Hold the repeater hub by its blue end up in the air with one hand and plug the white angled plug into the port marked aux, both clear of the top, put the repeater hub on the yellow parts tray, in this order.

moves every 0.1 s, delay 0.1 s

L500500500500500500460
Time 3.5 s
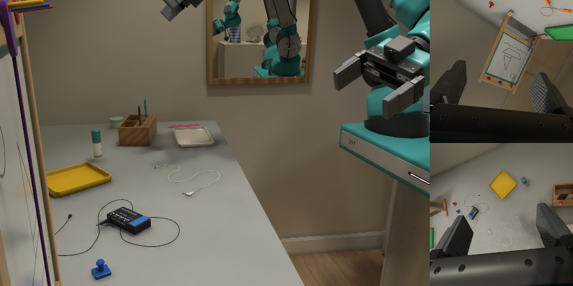C519 R468500534432565467482528594094 L557532404418547467549527417094

L495505505500499498460
L487512512499498494460
L477520520499498491460
L469526527499497488460
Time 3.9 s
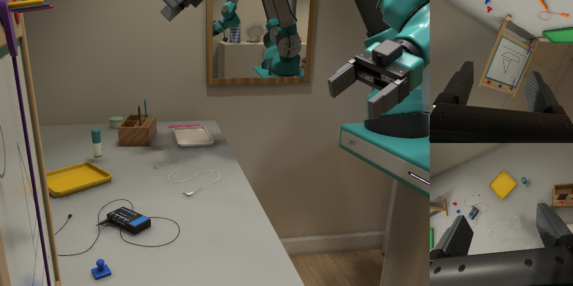C519 R468500534432565468482528594094 L554535408421551465552523418071

L465529531500495487460
L465529532500494487465
L464529533501494487500
L464528533502495488500
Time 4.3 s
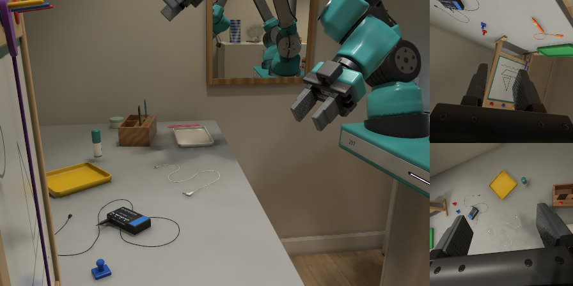C519 R468500534432565468482528594094 L539548421436565459562511422035

L463528534503494489500
L464527533504494490500
L463528534506493490500
L464528533507493490500
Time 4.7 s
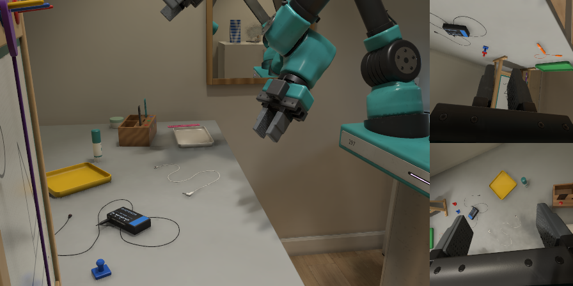C519 R468500534432565468482528594094 L523561436452576457570504429023

L463529534508493490500
L464528533510493490500
L464530533512493490500
L466531533514493490500
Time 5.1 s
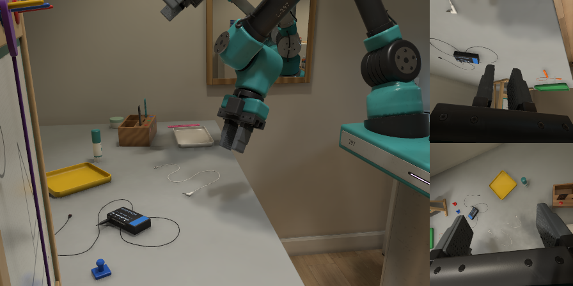C519 R468500534432565468482528594094 L507573451470588463578500438023

L467533532516493489500
L468535532519492488500
L474533527521493488500
L482527518519495490500
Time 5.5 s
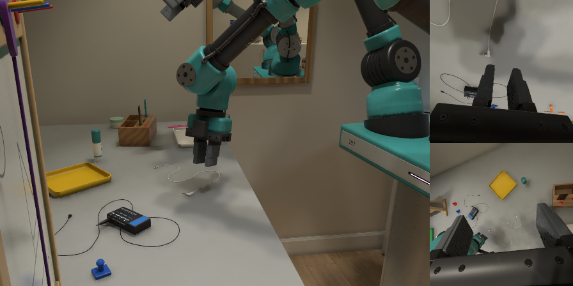C519 R468500534432565468482528594094 L493588466491598484585499447023

L488524511514496493500
L494520506
L497514501502499499500
L499506500
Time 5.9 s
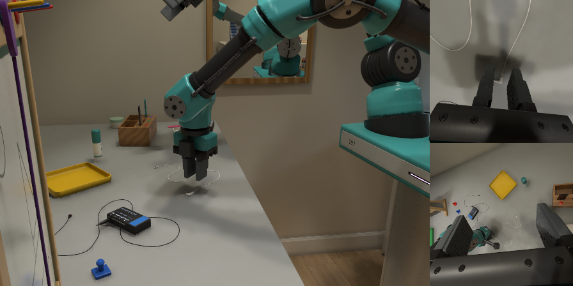C519 R468500534432565468482528594094 L489598471500600500587500451023

hold
hold
hold
L500501499
L500503498
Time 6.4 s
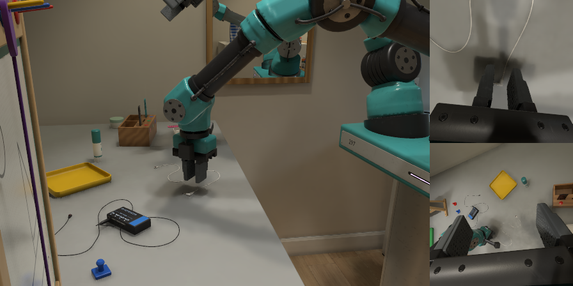C519 R468500534432565467482528594094 L489599471500600500587500451023

L501505497
L501505497
L500505497
L500505498
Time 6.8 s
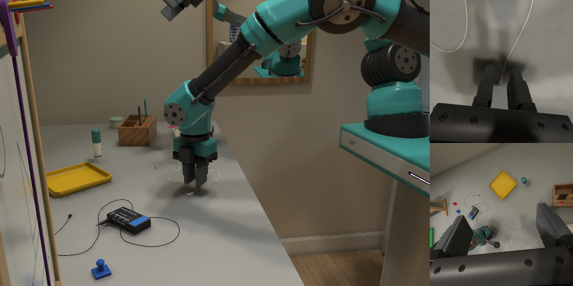C519 R468500534432565467482528594094 L489601470500600500587500451023

L500506498
L500505497
L500505497
L500505497
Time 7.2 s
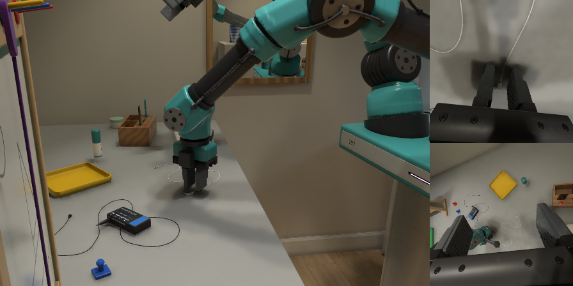C519 R468500534432565467482528594094 L489603469500600500587500451023

L500505498
L500504499
L500504500
L500505500
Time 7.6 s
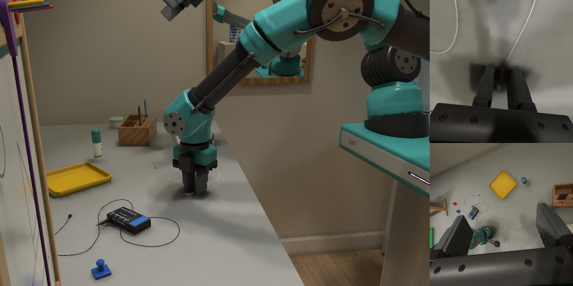C519 R468500534432565467482528594094 L489605468500600500587500451023

L500505500
L500500500
hold
hold
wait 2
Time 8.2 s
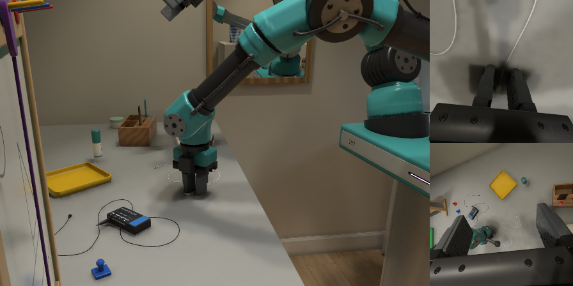C519 R468500534432565467482528594094 L489606468500600500587500451023

hold
R500500500500500500476 L500500500500500501492
L500500499500500501478
hold
hold
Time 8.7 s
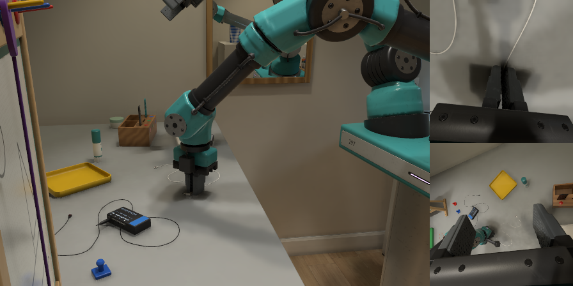C519 R468500534432565467482528594081 L489606468499600500587501451006

hold
R500501498 L500498500
R500509489501500496500 L503487498500500502500
R500519478501501493500 L508475495500499505500
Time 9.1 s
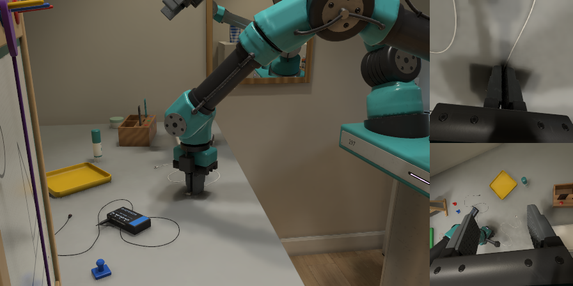C519 R468500533432566468483528594070 L489605468499600500587501451005

R500528466502501490500 L512472490503495514500
R501534458503502488500 L516474487506492523500
R501537454504502488500 L522473483512492525500
R500535456504502489500 L528472483516494522500
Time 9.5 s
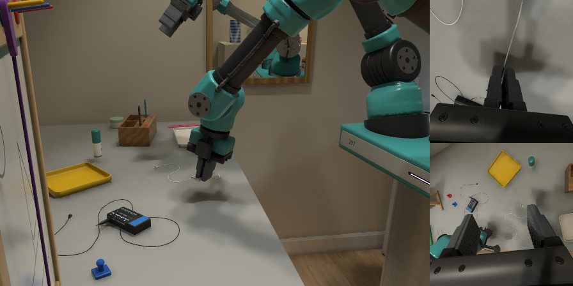C519 R468514517443577472489527596070 L495593463473596506587527459005

R500526466503502492500 L525479485514496515500
R500516479502501496500 L519486489509497508500
R500512485502501497500 L515491491507498505500
R500512484502501497500 L515491491506498505500
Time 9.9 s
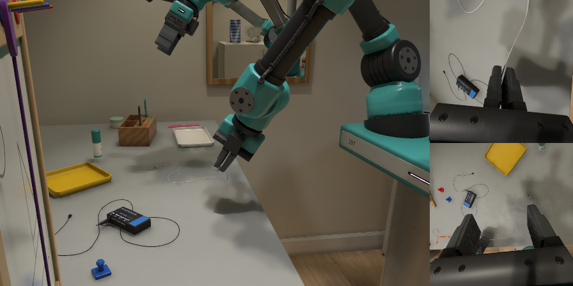C519 R468524504451584476494524597070 L505584457454586520582550472005

R500512484502501497500 L516491491506498505500
R500513484502501497500 L517489490507497506500
R500522471503502495500 L526483482511494510500
R500530460505503494500 L537478475516491513500
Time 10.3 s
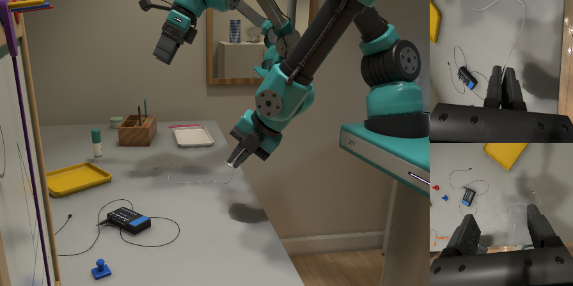C519 R468530496455587480497521598070 L512579452446579528578560481005

R500535453506504494500 L540476472522489515500
R499536454506504495500 L538477477526489514500
R499535454506505496500 L535478479527491512500
R499536453506506497500 L534478479529492511500
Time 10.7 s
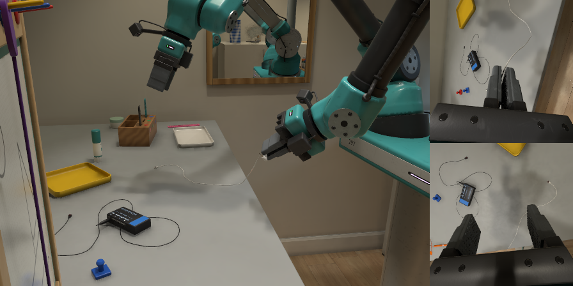C519 R467545476462592490505513599070 L529569441426554540564575516005

R499535454506506498500 L531479480530493510500
R499536454506507499500 L529480482530495510500
R499536454506508500500 L524481485527498509500
R498536454505509501500 L520484487523499508500
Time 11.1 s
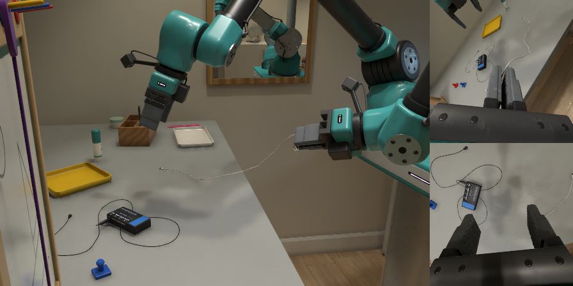C519 R466561456464593503516503599070 L543560433416523549550568553005

R498536456505510503500 L514489491517500506500
R499537457505512505500 L509493494512501504500
R498538457504515506500 L504497497507501502500
R498538459503517508500 L501499499
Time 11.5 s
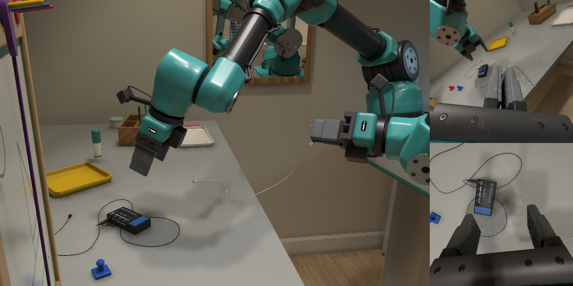C519 R465577436462591516532497595070 L548555429415505553546557568005

R498533469503518509500
R499527478503518509500
R499519489502515508500
R499511495501510506500
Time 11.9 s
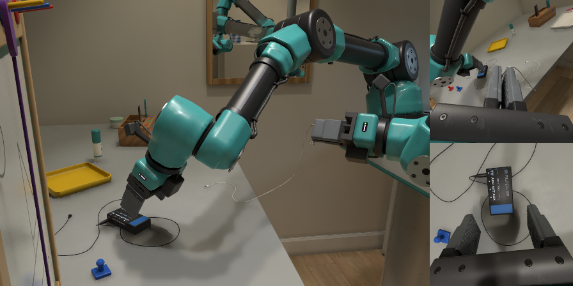C519 R464590424457585531557498582070 L548555429415504553546557569005

R499505498
R500502500500501501500
hold
R500500500
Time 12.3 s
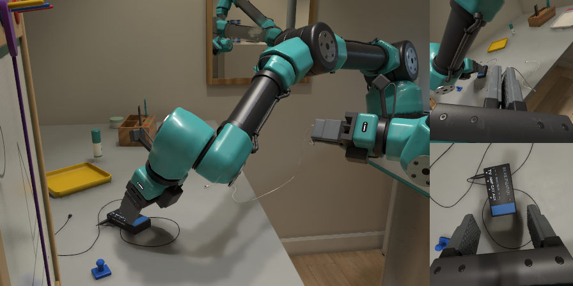C519 R464592424456583535562500578070 L548555429415504553546557569005

R499501500
R498507502
R497514504
R496519505
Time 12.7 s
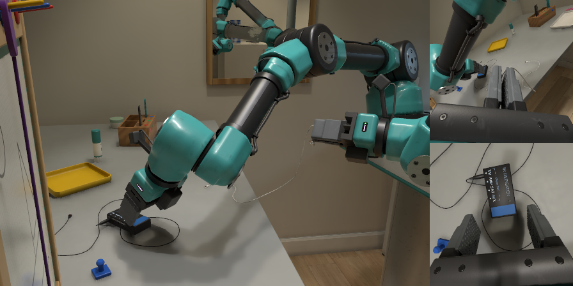C519 R463594424456583534562500578070 L548555429415504553546557569005

R496519505500499500486
R498514503
R499509501
R500505500
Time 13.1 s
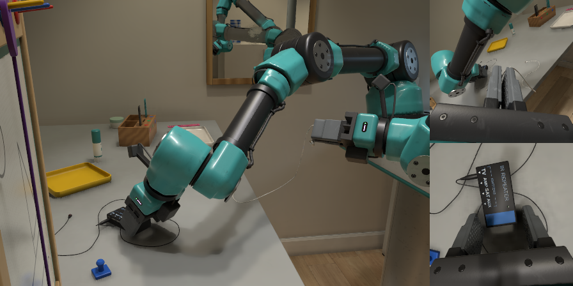C519 R462601426456583534561500579056 L548555429415504553546557569005

hold
hold
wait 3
R500500500500500500460
R500500500500500500460
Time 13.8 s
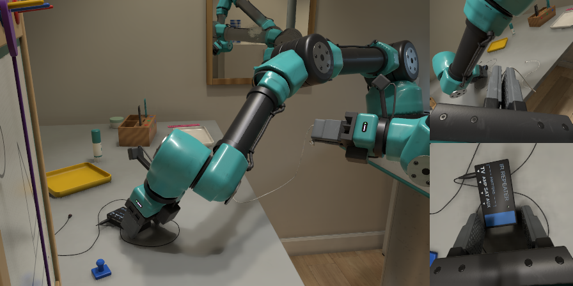C519 R462602426456583534561500579056 L548555429415504553546557569005

R500500500500500500460
R500500500500500500460
R500500500500500500490
R500500500500500500490
R501494502500501500490 L498500502
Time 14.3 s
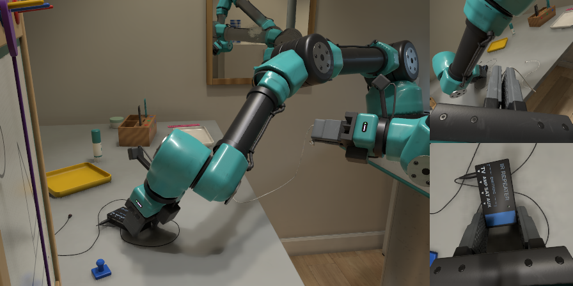C519 R462602426456583534561500579044 L548555429415504553546557569005

R502481505500503499500 L495500506
R504475507498509498500 L491500511
R506479509494520496500 L488501515
R507484511493527494500 L486501517
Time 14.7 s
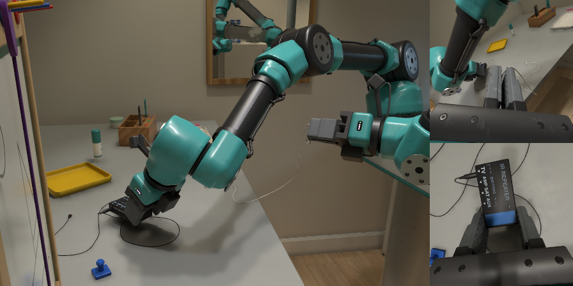C519 R463596428459584536566501575044 L546555432415504553546557569005

R508484511493529494500 L486501517
R509485512492530494500 L487501517
R509486514492530494500 L487501518
R510485515492530493500 L487501518500501501500
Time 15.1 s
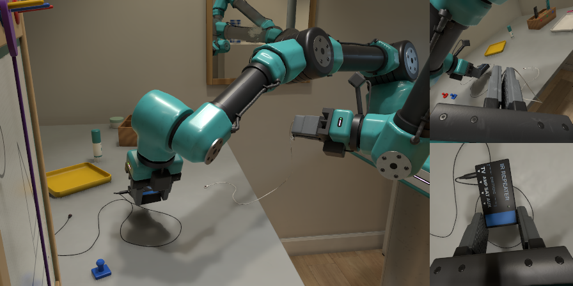C519 R467589432482591538592501540044 L540555440415504553546557569005

R511485515492530493500 L486501518
R510484517493530493500 L487502518
R511484518493530493500 L487502518
R511484517492530494500 L487501518
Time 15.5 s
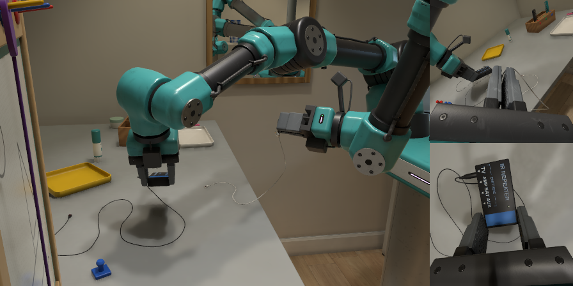C519 R471582439506596529600494497044 L534556448416503554546557568005

R511484518492530494500 L487501518
R511484519492530493500 L487502518501500500500
R510483518492530494500 L487502518
R510483518492530494500 L487501518
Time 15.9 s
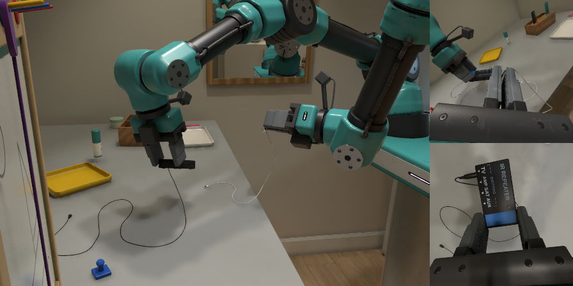C519 R477575447524597510588483455044 L528557456416503554546557569005

R510483519492531493500 L486501518
R509483519492530493500 L486501518
R509483519492529494500 L487501518
R509483520492530494500 L487501518
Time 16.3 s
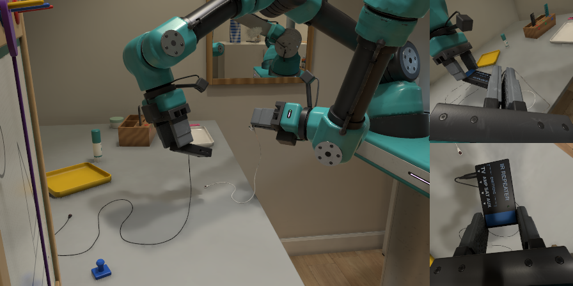C519 R481569454531594486557469424044 L522557464416503554546556569005

R509483519492531494500 L486501518
R508483518492530494500 L486501517500501501500
R507483518492529494500 L486500517
R506483519492529494500 L486501517
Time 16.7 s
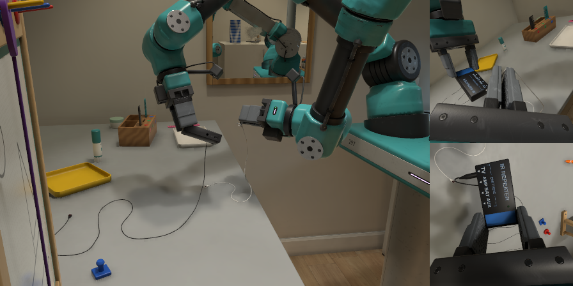C519 R485561462526588461516456412044 L516558472416502554546557568005

R506482518492529494500 L485500517
R505484516492527494500 L485499515
R504487513494523495500 L484498515
R503489510495519496500 L484497512
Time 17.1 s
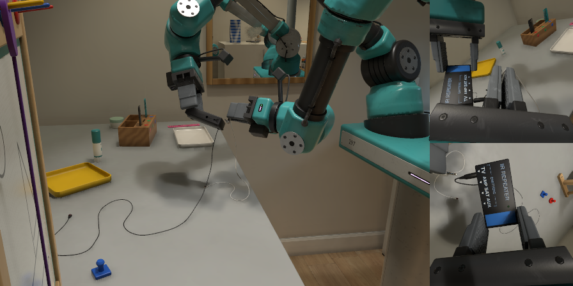C519 R488554470512580441474446420044 L509558479416502555546557568005

R502492508496514497500 L485496508501500500500
R502495505498508498500 L488495503
R501498502499503499500 L492495499
L496496497
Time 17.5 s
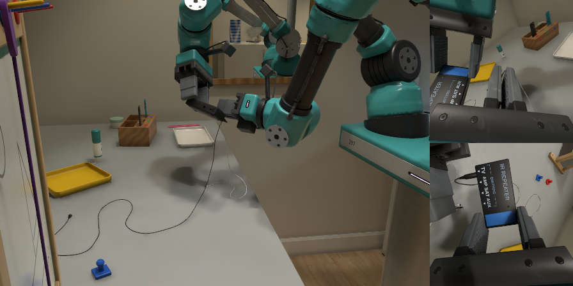C519 R489551473502576435454443432044 L503556483416501555546556569005

R500500500500500500500 L499498498
hold
L500500500
hold
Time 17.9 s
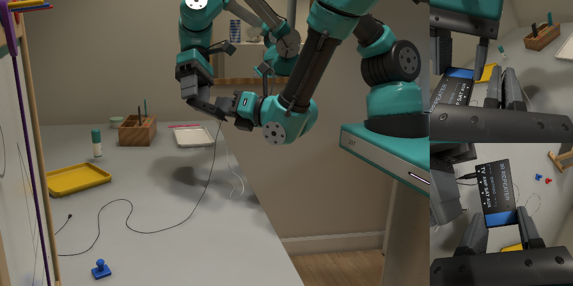C519 R489550473501576435454443432044 L502555482416501555546556569005

L499499497
L497497492
L497496490
L497497494
L498498497
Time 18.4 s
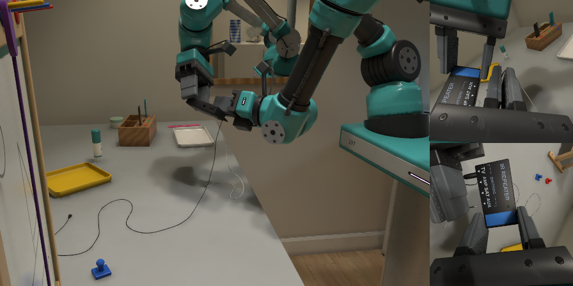C519 R489550473501576435454443432044 L501554479416501555546556569005

hold
hold
hold
hold
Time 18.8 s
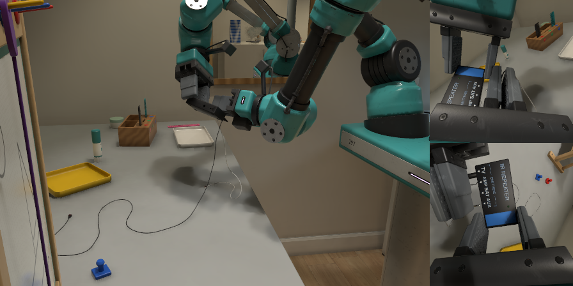C519 R489550473501576435454443432044 L501553479416501555546556569005

hold
L500499499
L499498498
L498497497
L498497497
L498498497
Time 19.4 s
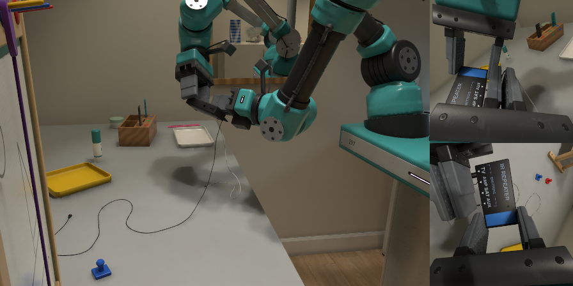C519 R489550473501576435454443432044 L500552478416501555546556569005

L498498497
L498497496
L497497496
L497497496
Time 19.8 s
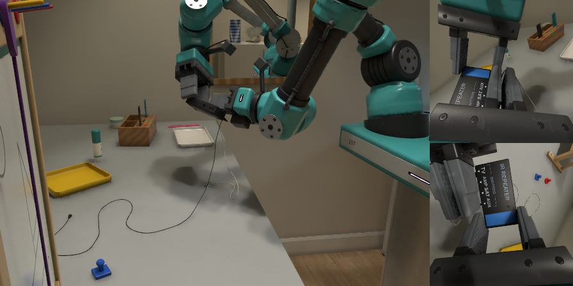C519 R489550473501576435454442432044 L499552476416502555546556569005

L498497497
R501501501
L498498498
hold
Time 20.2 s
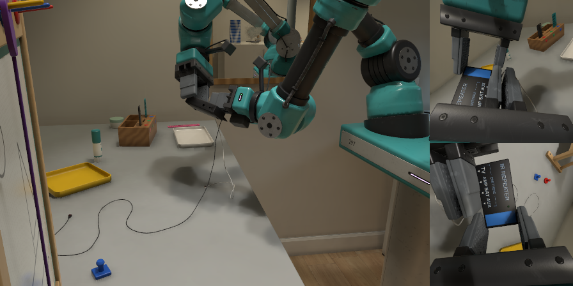C519 R489550473501576434454442433044 L499551476417502555547556569005

hold
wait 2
L500501501
L502503503499499501510
L502502503499500501507
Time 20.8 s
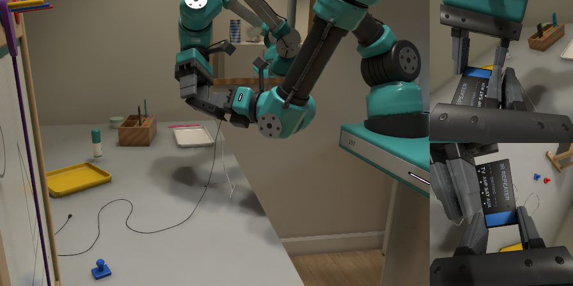C519 R489550473501576435454442433044 L499551476416502555546556569005

hold
hold
hold
L503501499
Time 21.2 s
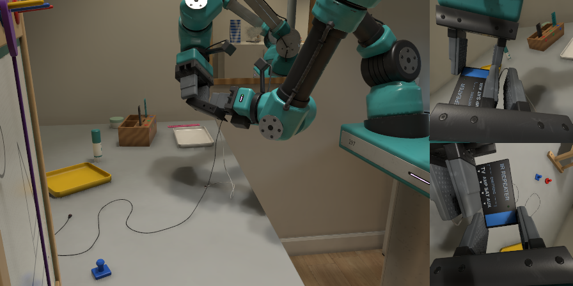C519 R489550473501576435454443432044 L500552477416502555546557568012

L505501498
L505501498
L505502499
L504506502
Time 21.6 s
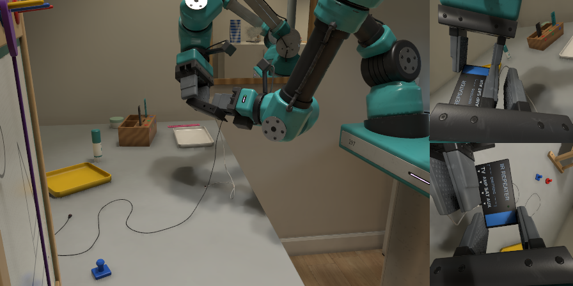C519 R489550473502576435454443432044 L501552476416502555546557568012

L504511505
L503513506
L500511506
L496506505
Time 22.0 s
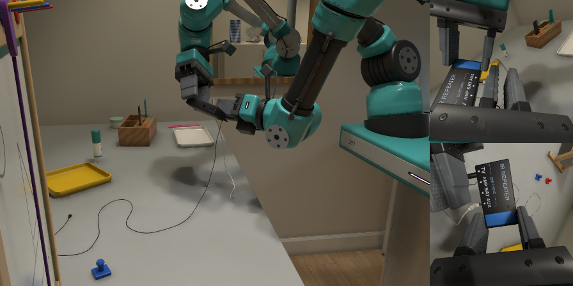C519 R489550473501576435454443432044 L503556478416501555546557568012

L494503504
L495499501
L496497498
L497496495
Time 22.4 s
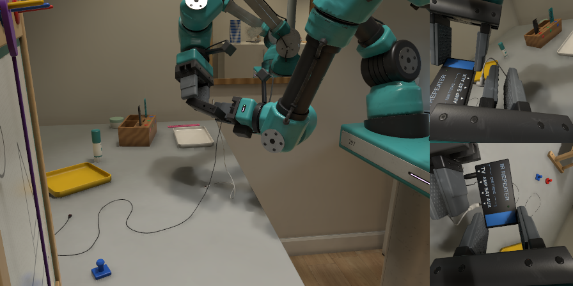C519 R489550473501576435454443432044 L501558479416501555546557568012

L497496494
L496495494
L495494493
L495494493
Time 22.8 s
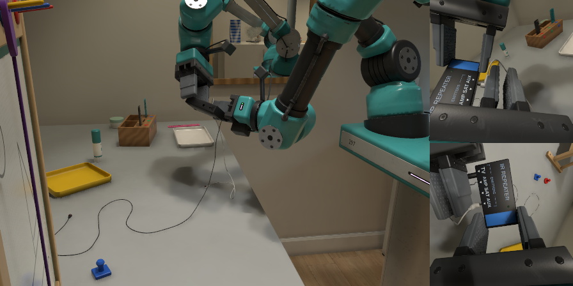C519 R489550473501575434454442433044 L500556478417502555546557568010

L496495494
L496496495
hold
hold
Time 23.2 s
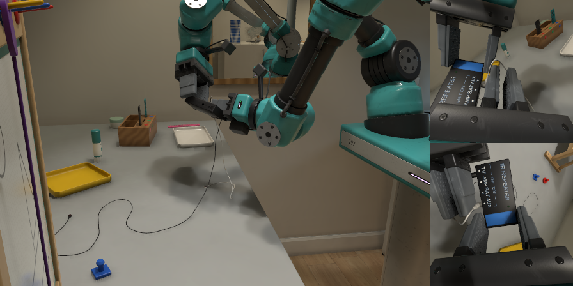C519 R489550472500575434453441434044 L499555477417502556547556568010

hold
hold
L501502502
L506506506
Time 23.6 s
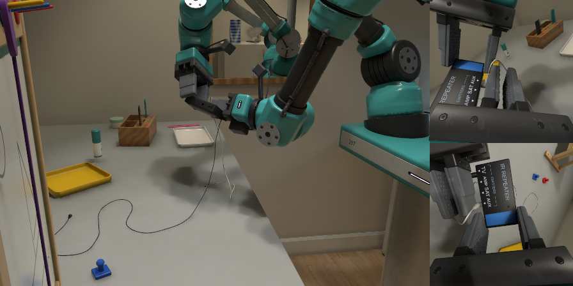C519 R489549472500575434453441434044 L499555476417502556547556568010

L513506503
R499501501500501500500 L521504497
R490505502499506497500 L528502490
R480510504499512494500 L533501487500500500540
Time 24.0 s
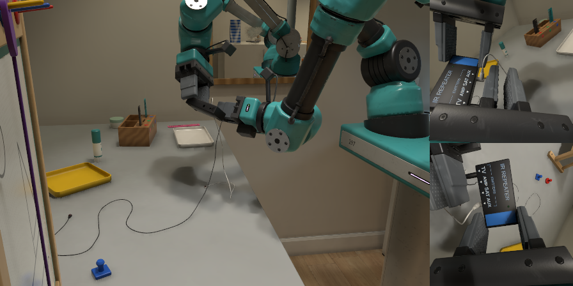C519 R489550473501576435454443432044 L505557477416501555546557568012

R467516506498519492500 L532500487500500500540
R458518509497524490500 L526499490500500500540
R453521511497527489500 L520500492500500500536
R451520511498527489500 L514500494
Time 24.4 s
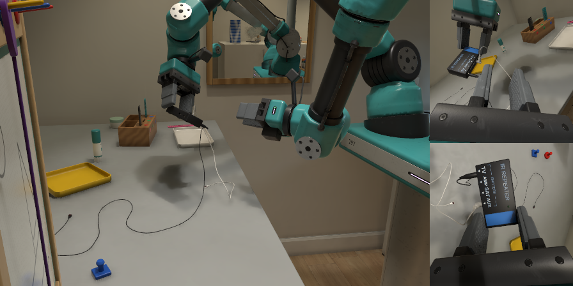C519 R476557476493574434431448450044 L518558472416502555546557568033

R450520511498526489500 L507500497
R449520512497527489500
R449521512497527489500
R450521512498526489500
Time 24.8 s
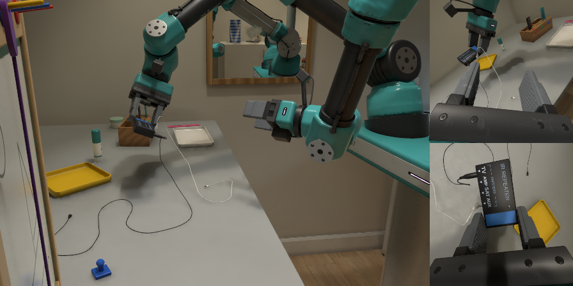C519 R454566482479574437409461484044 L522557470416502555546557568060

R452521512498527489500
R454521511497527489500
R457521510497527490500
R460522510498527490500
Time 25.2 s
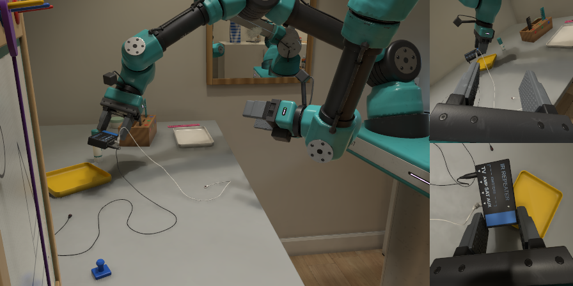C519 R433575487469577444405478523044 L522557470416502555546557568060

R465523509498527489500
R470524508498526489500
R476524506498522491500
R482523504499516494500
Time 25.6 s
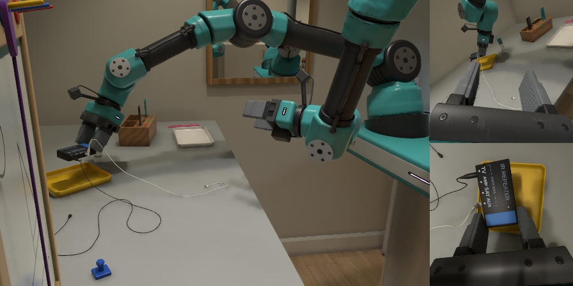C519 R418585491462581456420495559044 L522557470416502555546557568060

R488521502499508497500
R494519501
R497511501
R499504500
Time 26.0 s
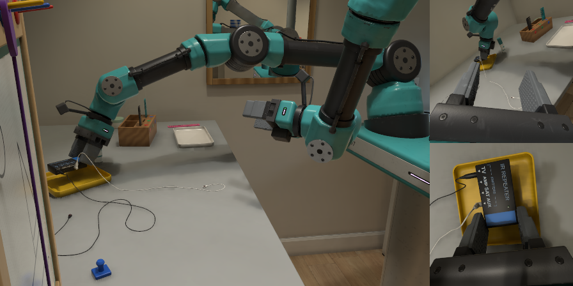C519 R412595493461583460429500570044 L522557470416502555546557568060

R500500500
hold
hold
hold
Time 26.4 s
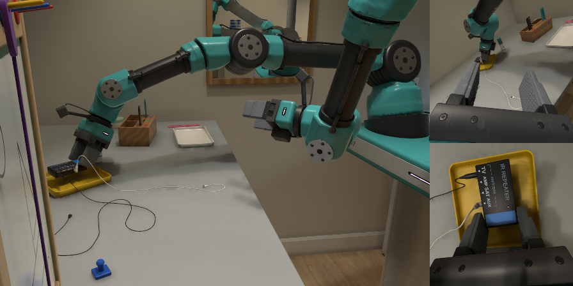C519 R412596493461583460429500570044 L522557470416501555546557568060

hold
hold
hold
hold
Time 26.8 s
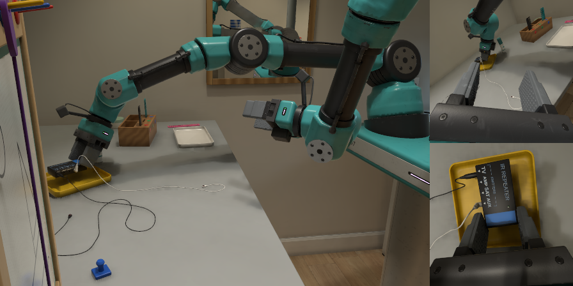C519 R412596493461583460429500570044 L522557470416501555546557568060

hold
R500502500
R500504500
R500506500
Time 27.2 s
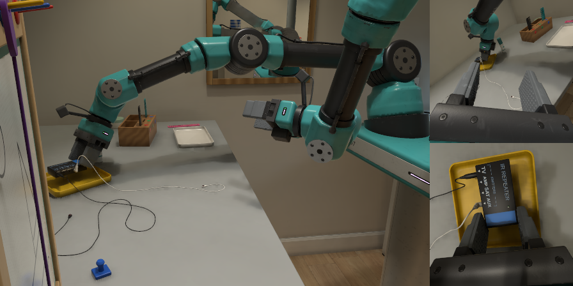C519 R412596493461583460429500570044 L522557470416501555546557568060

R500505500
R500506500
R500506500
R500506500
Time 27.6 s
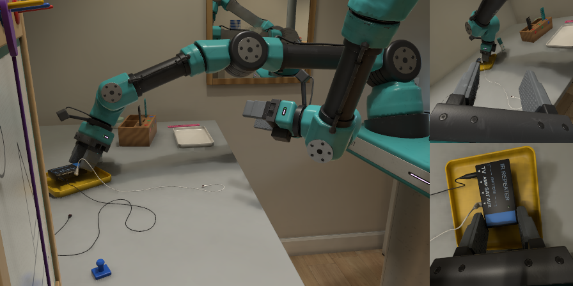C519 R412598493461583460429500570044 L522557470416501555546557568060

R500505500
R500505500
R500505500
R500506500
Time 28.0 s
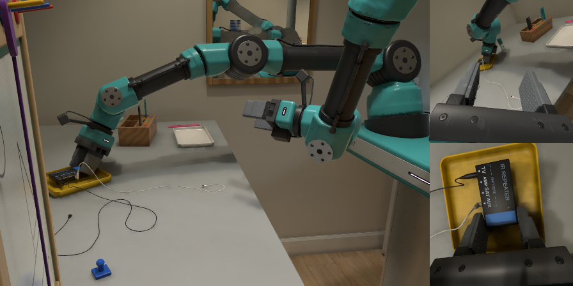C519 R412601493461583460429500570044 L522557470416502555546557568060

R500500500
hold
hold
hold
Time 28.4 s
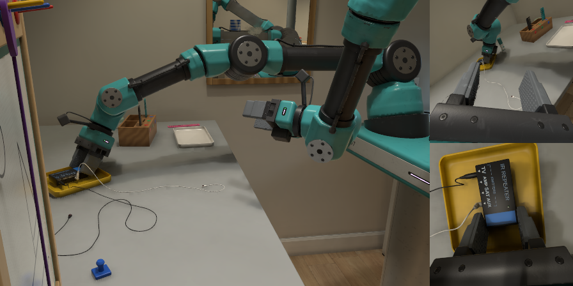C519 R412601493461583460429500570044 L522557470416501555546557568060

hold
hold
R500500499500500500510
hold
hold
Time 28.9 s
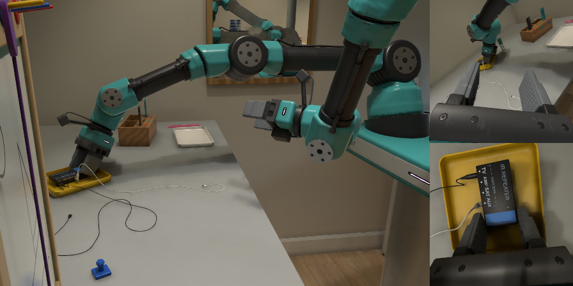C519 R412601493461583460429500570050 L522557470416501555546557568060

hold
R500498501
R501491502
R504482502
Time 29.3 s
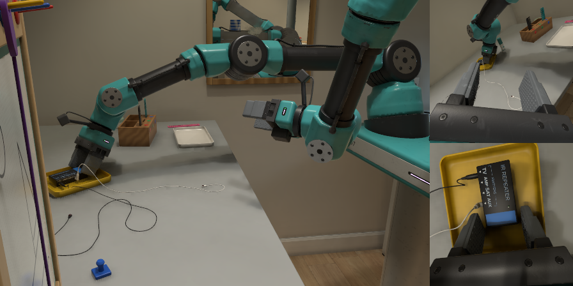C519 R412601493461583460429500570054 L522557470416502555546557568060

R511474503
R517470506500500500526
R523469507
R527474507
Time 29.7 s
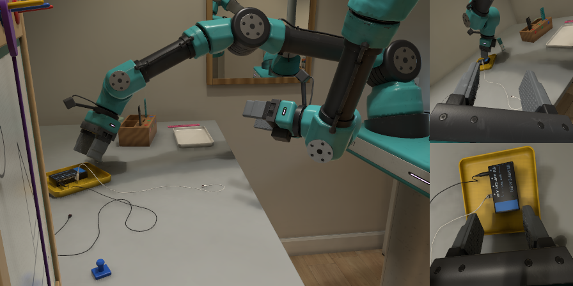C519 R418589495460582460429500571063 L522557470416501555546557568060

R526478506
R522482505
R516485503
R510489502
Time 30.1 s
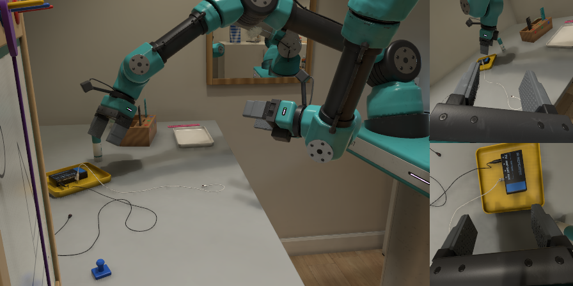C519 R428580497460582460429500570080 L522557470416501555546557568060

R505494501
hold
R500500501
hold
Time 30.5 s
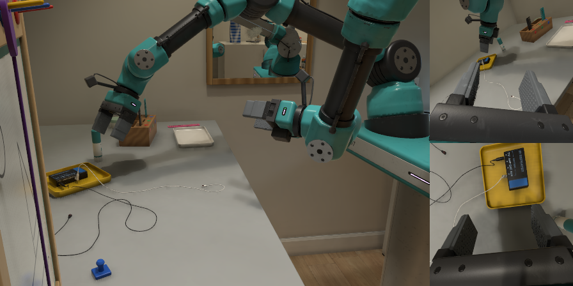C519 R430577497460583460429500570080 L522557470416501555546557568060

hold
hold
hold
hold
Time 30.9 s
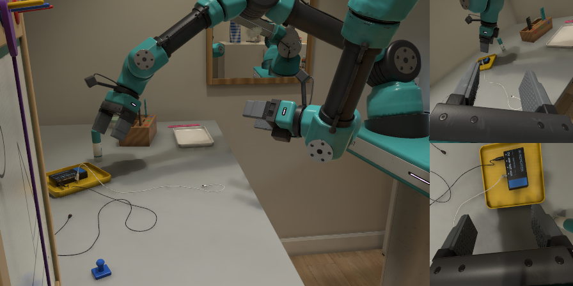C519 R430578497460583460429500570080 L522557470416501555546557568060

hold
hold
hold
hold
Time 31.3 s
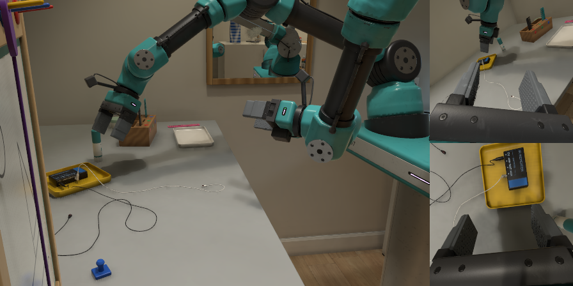C519 R430578497460583460429500570080 L522557470416501555546557568060

done
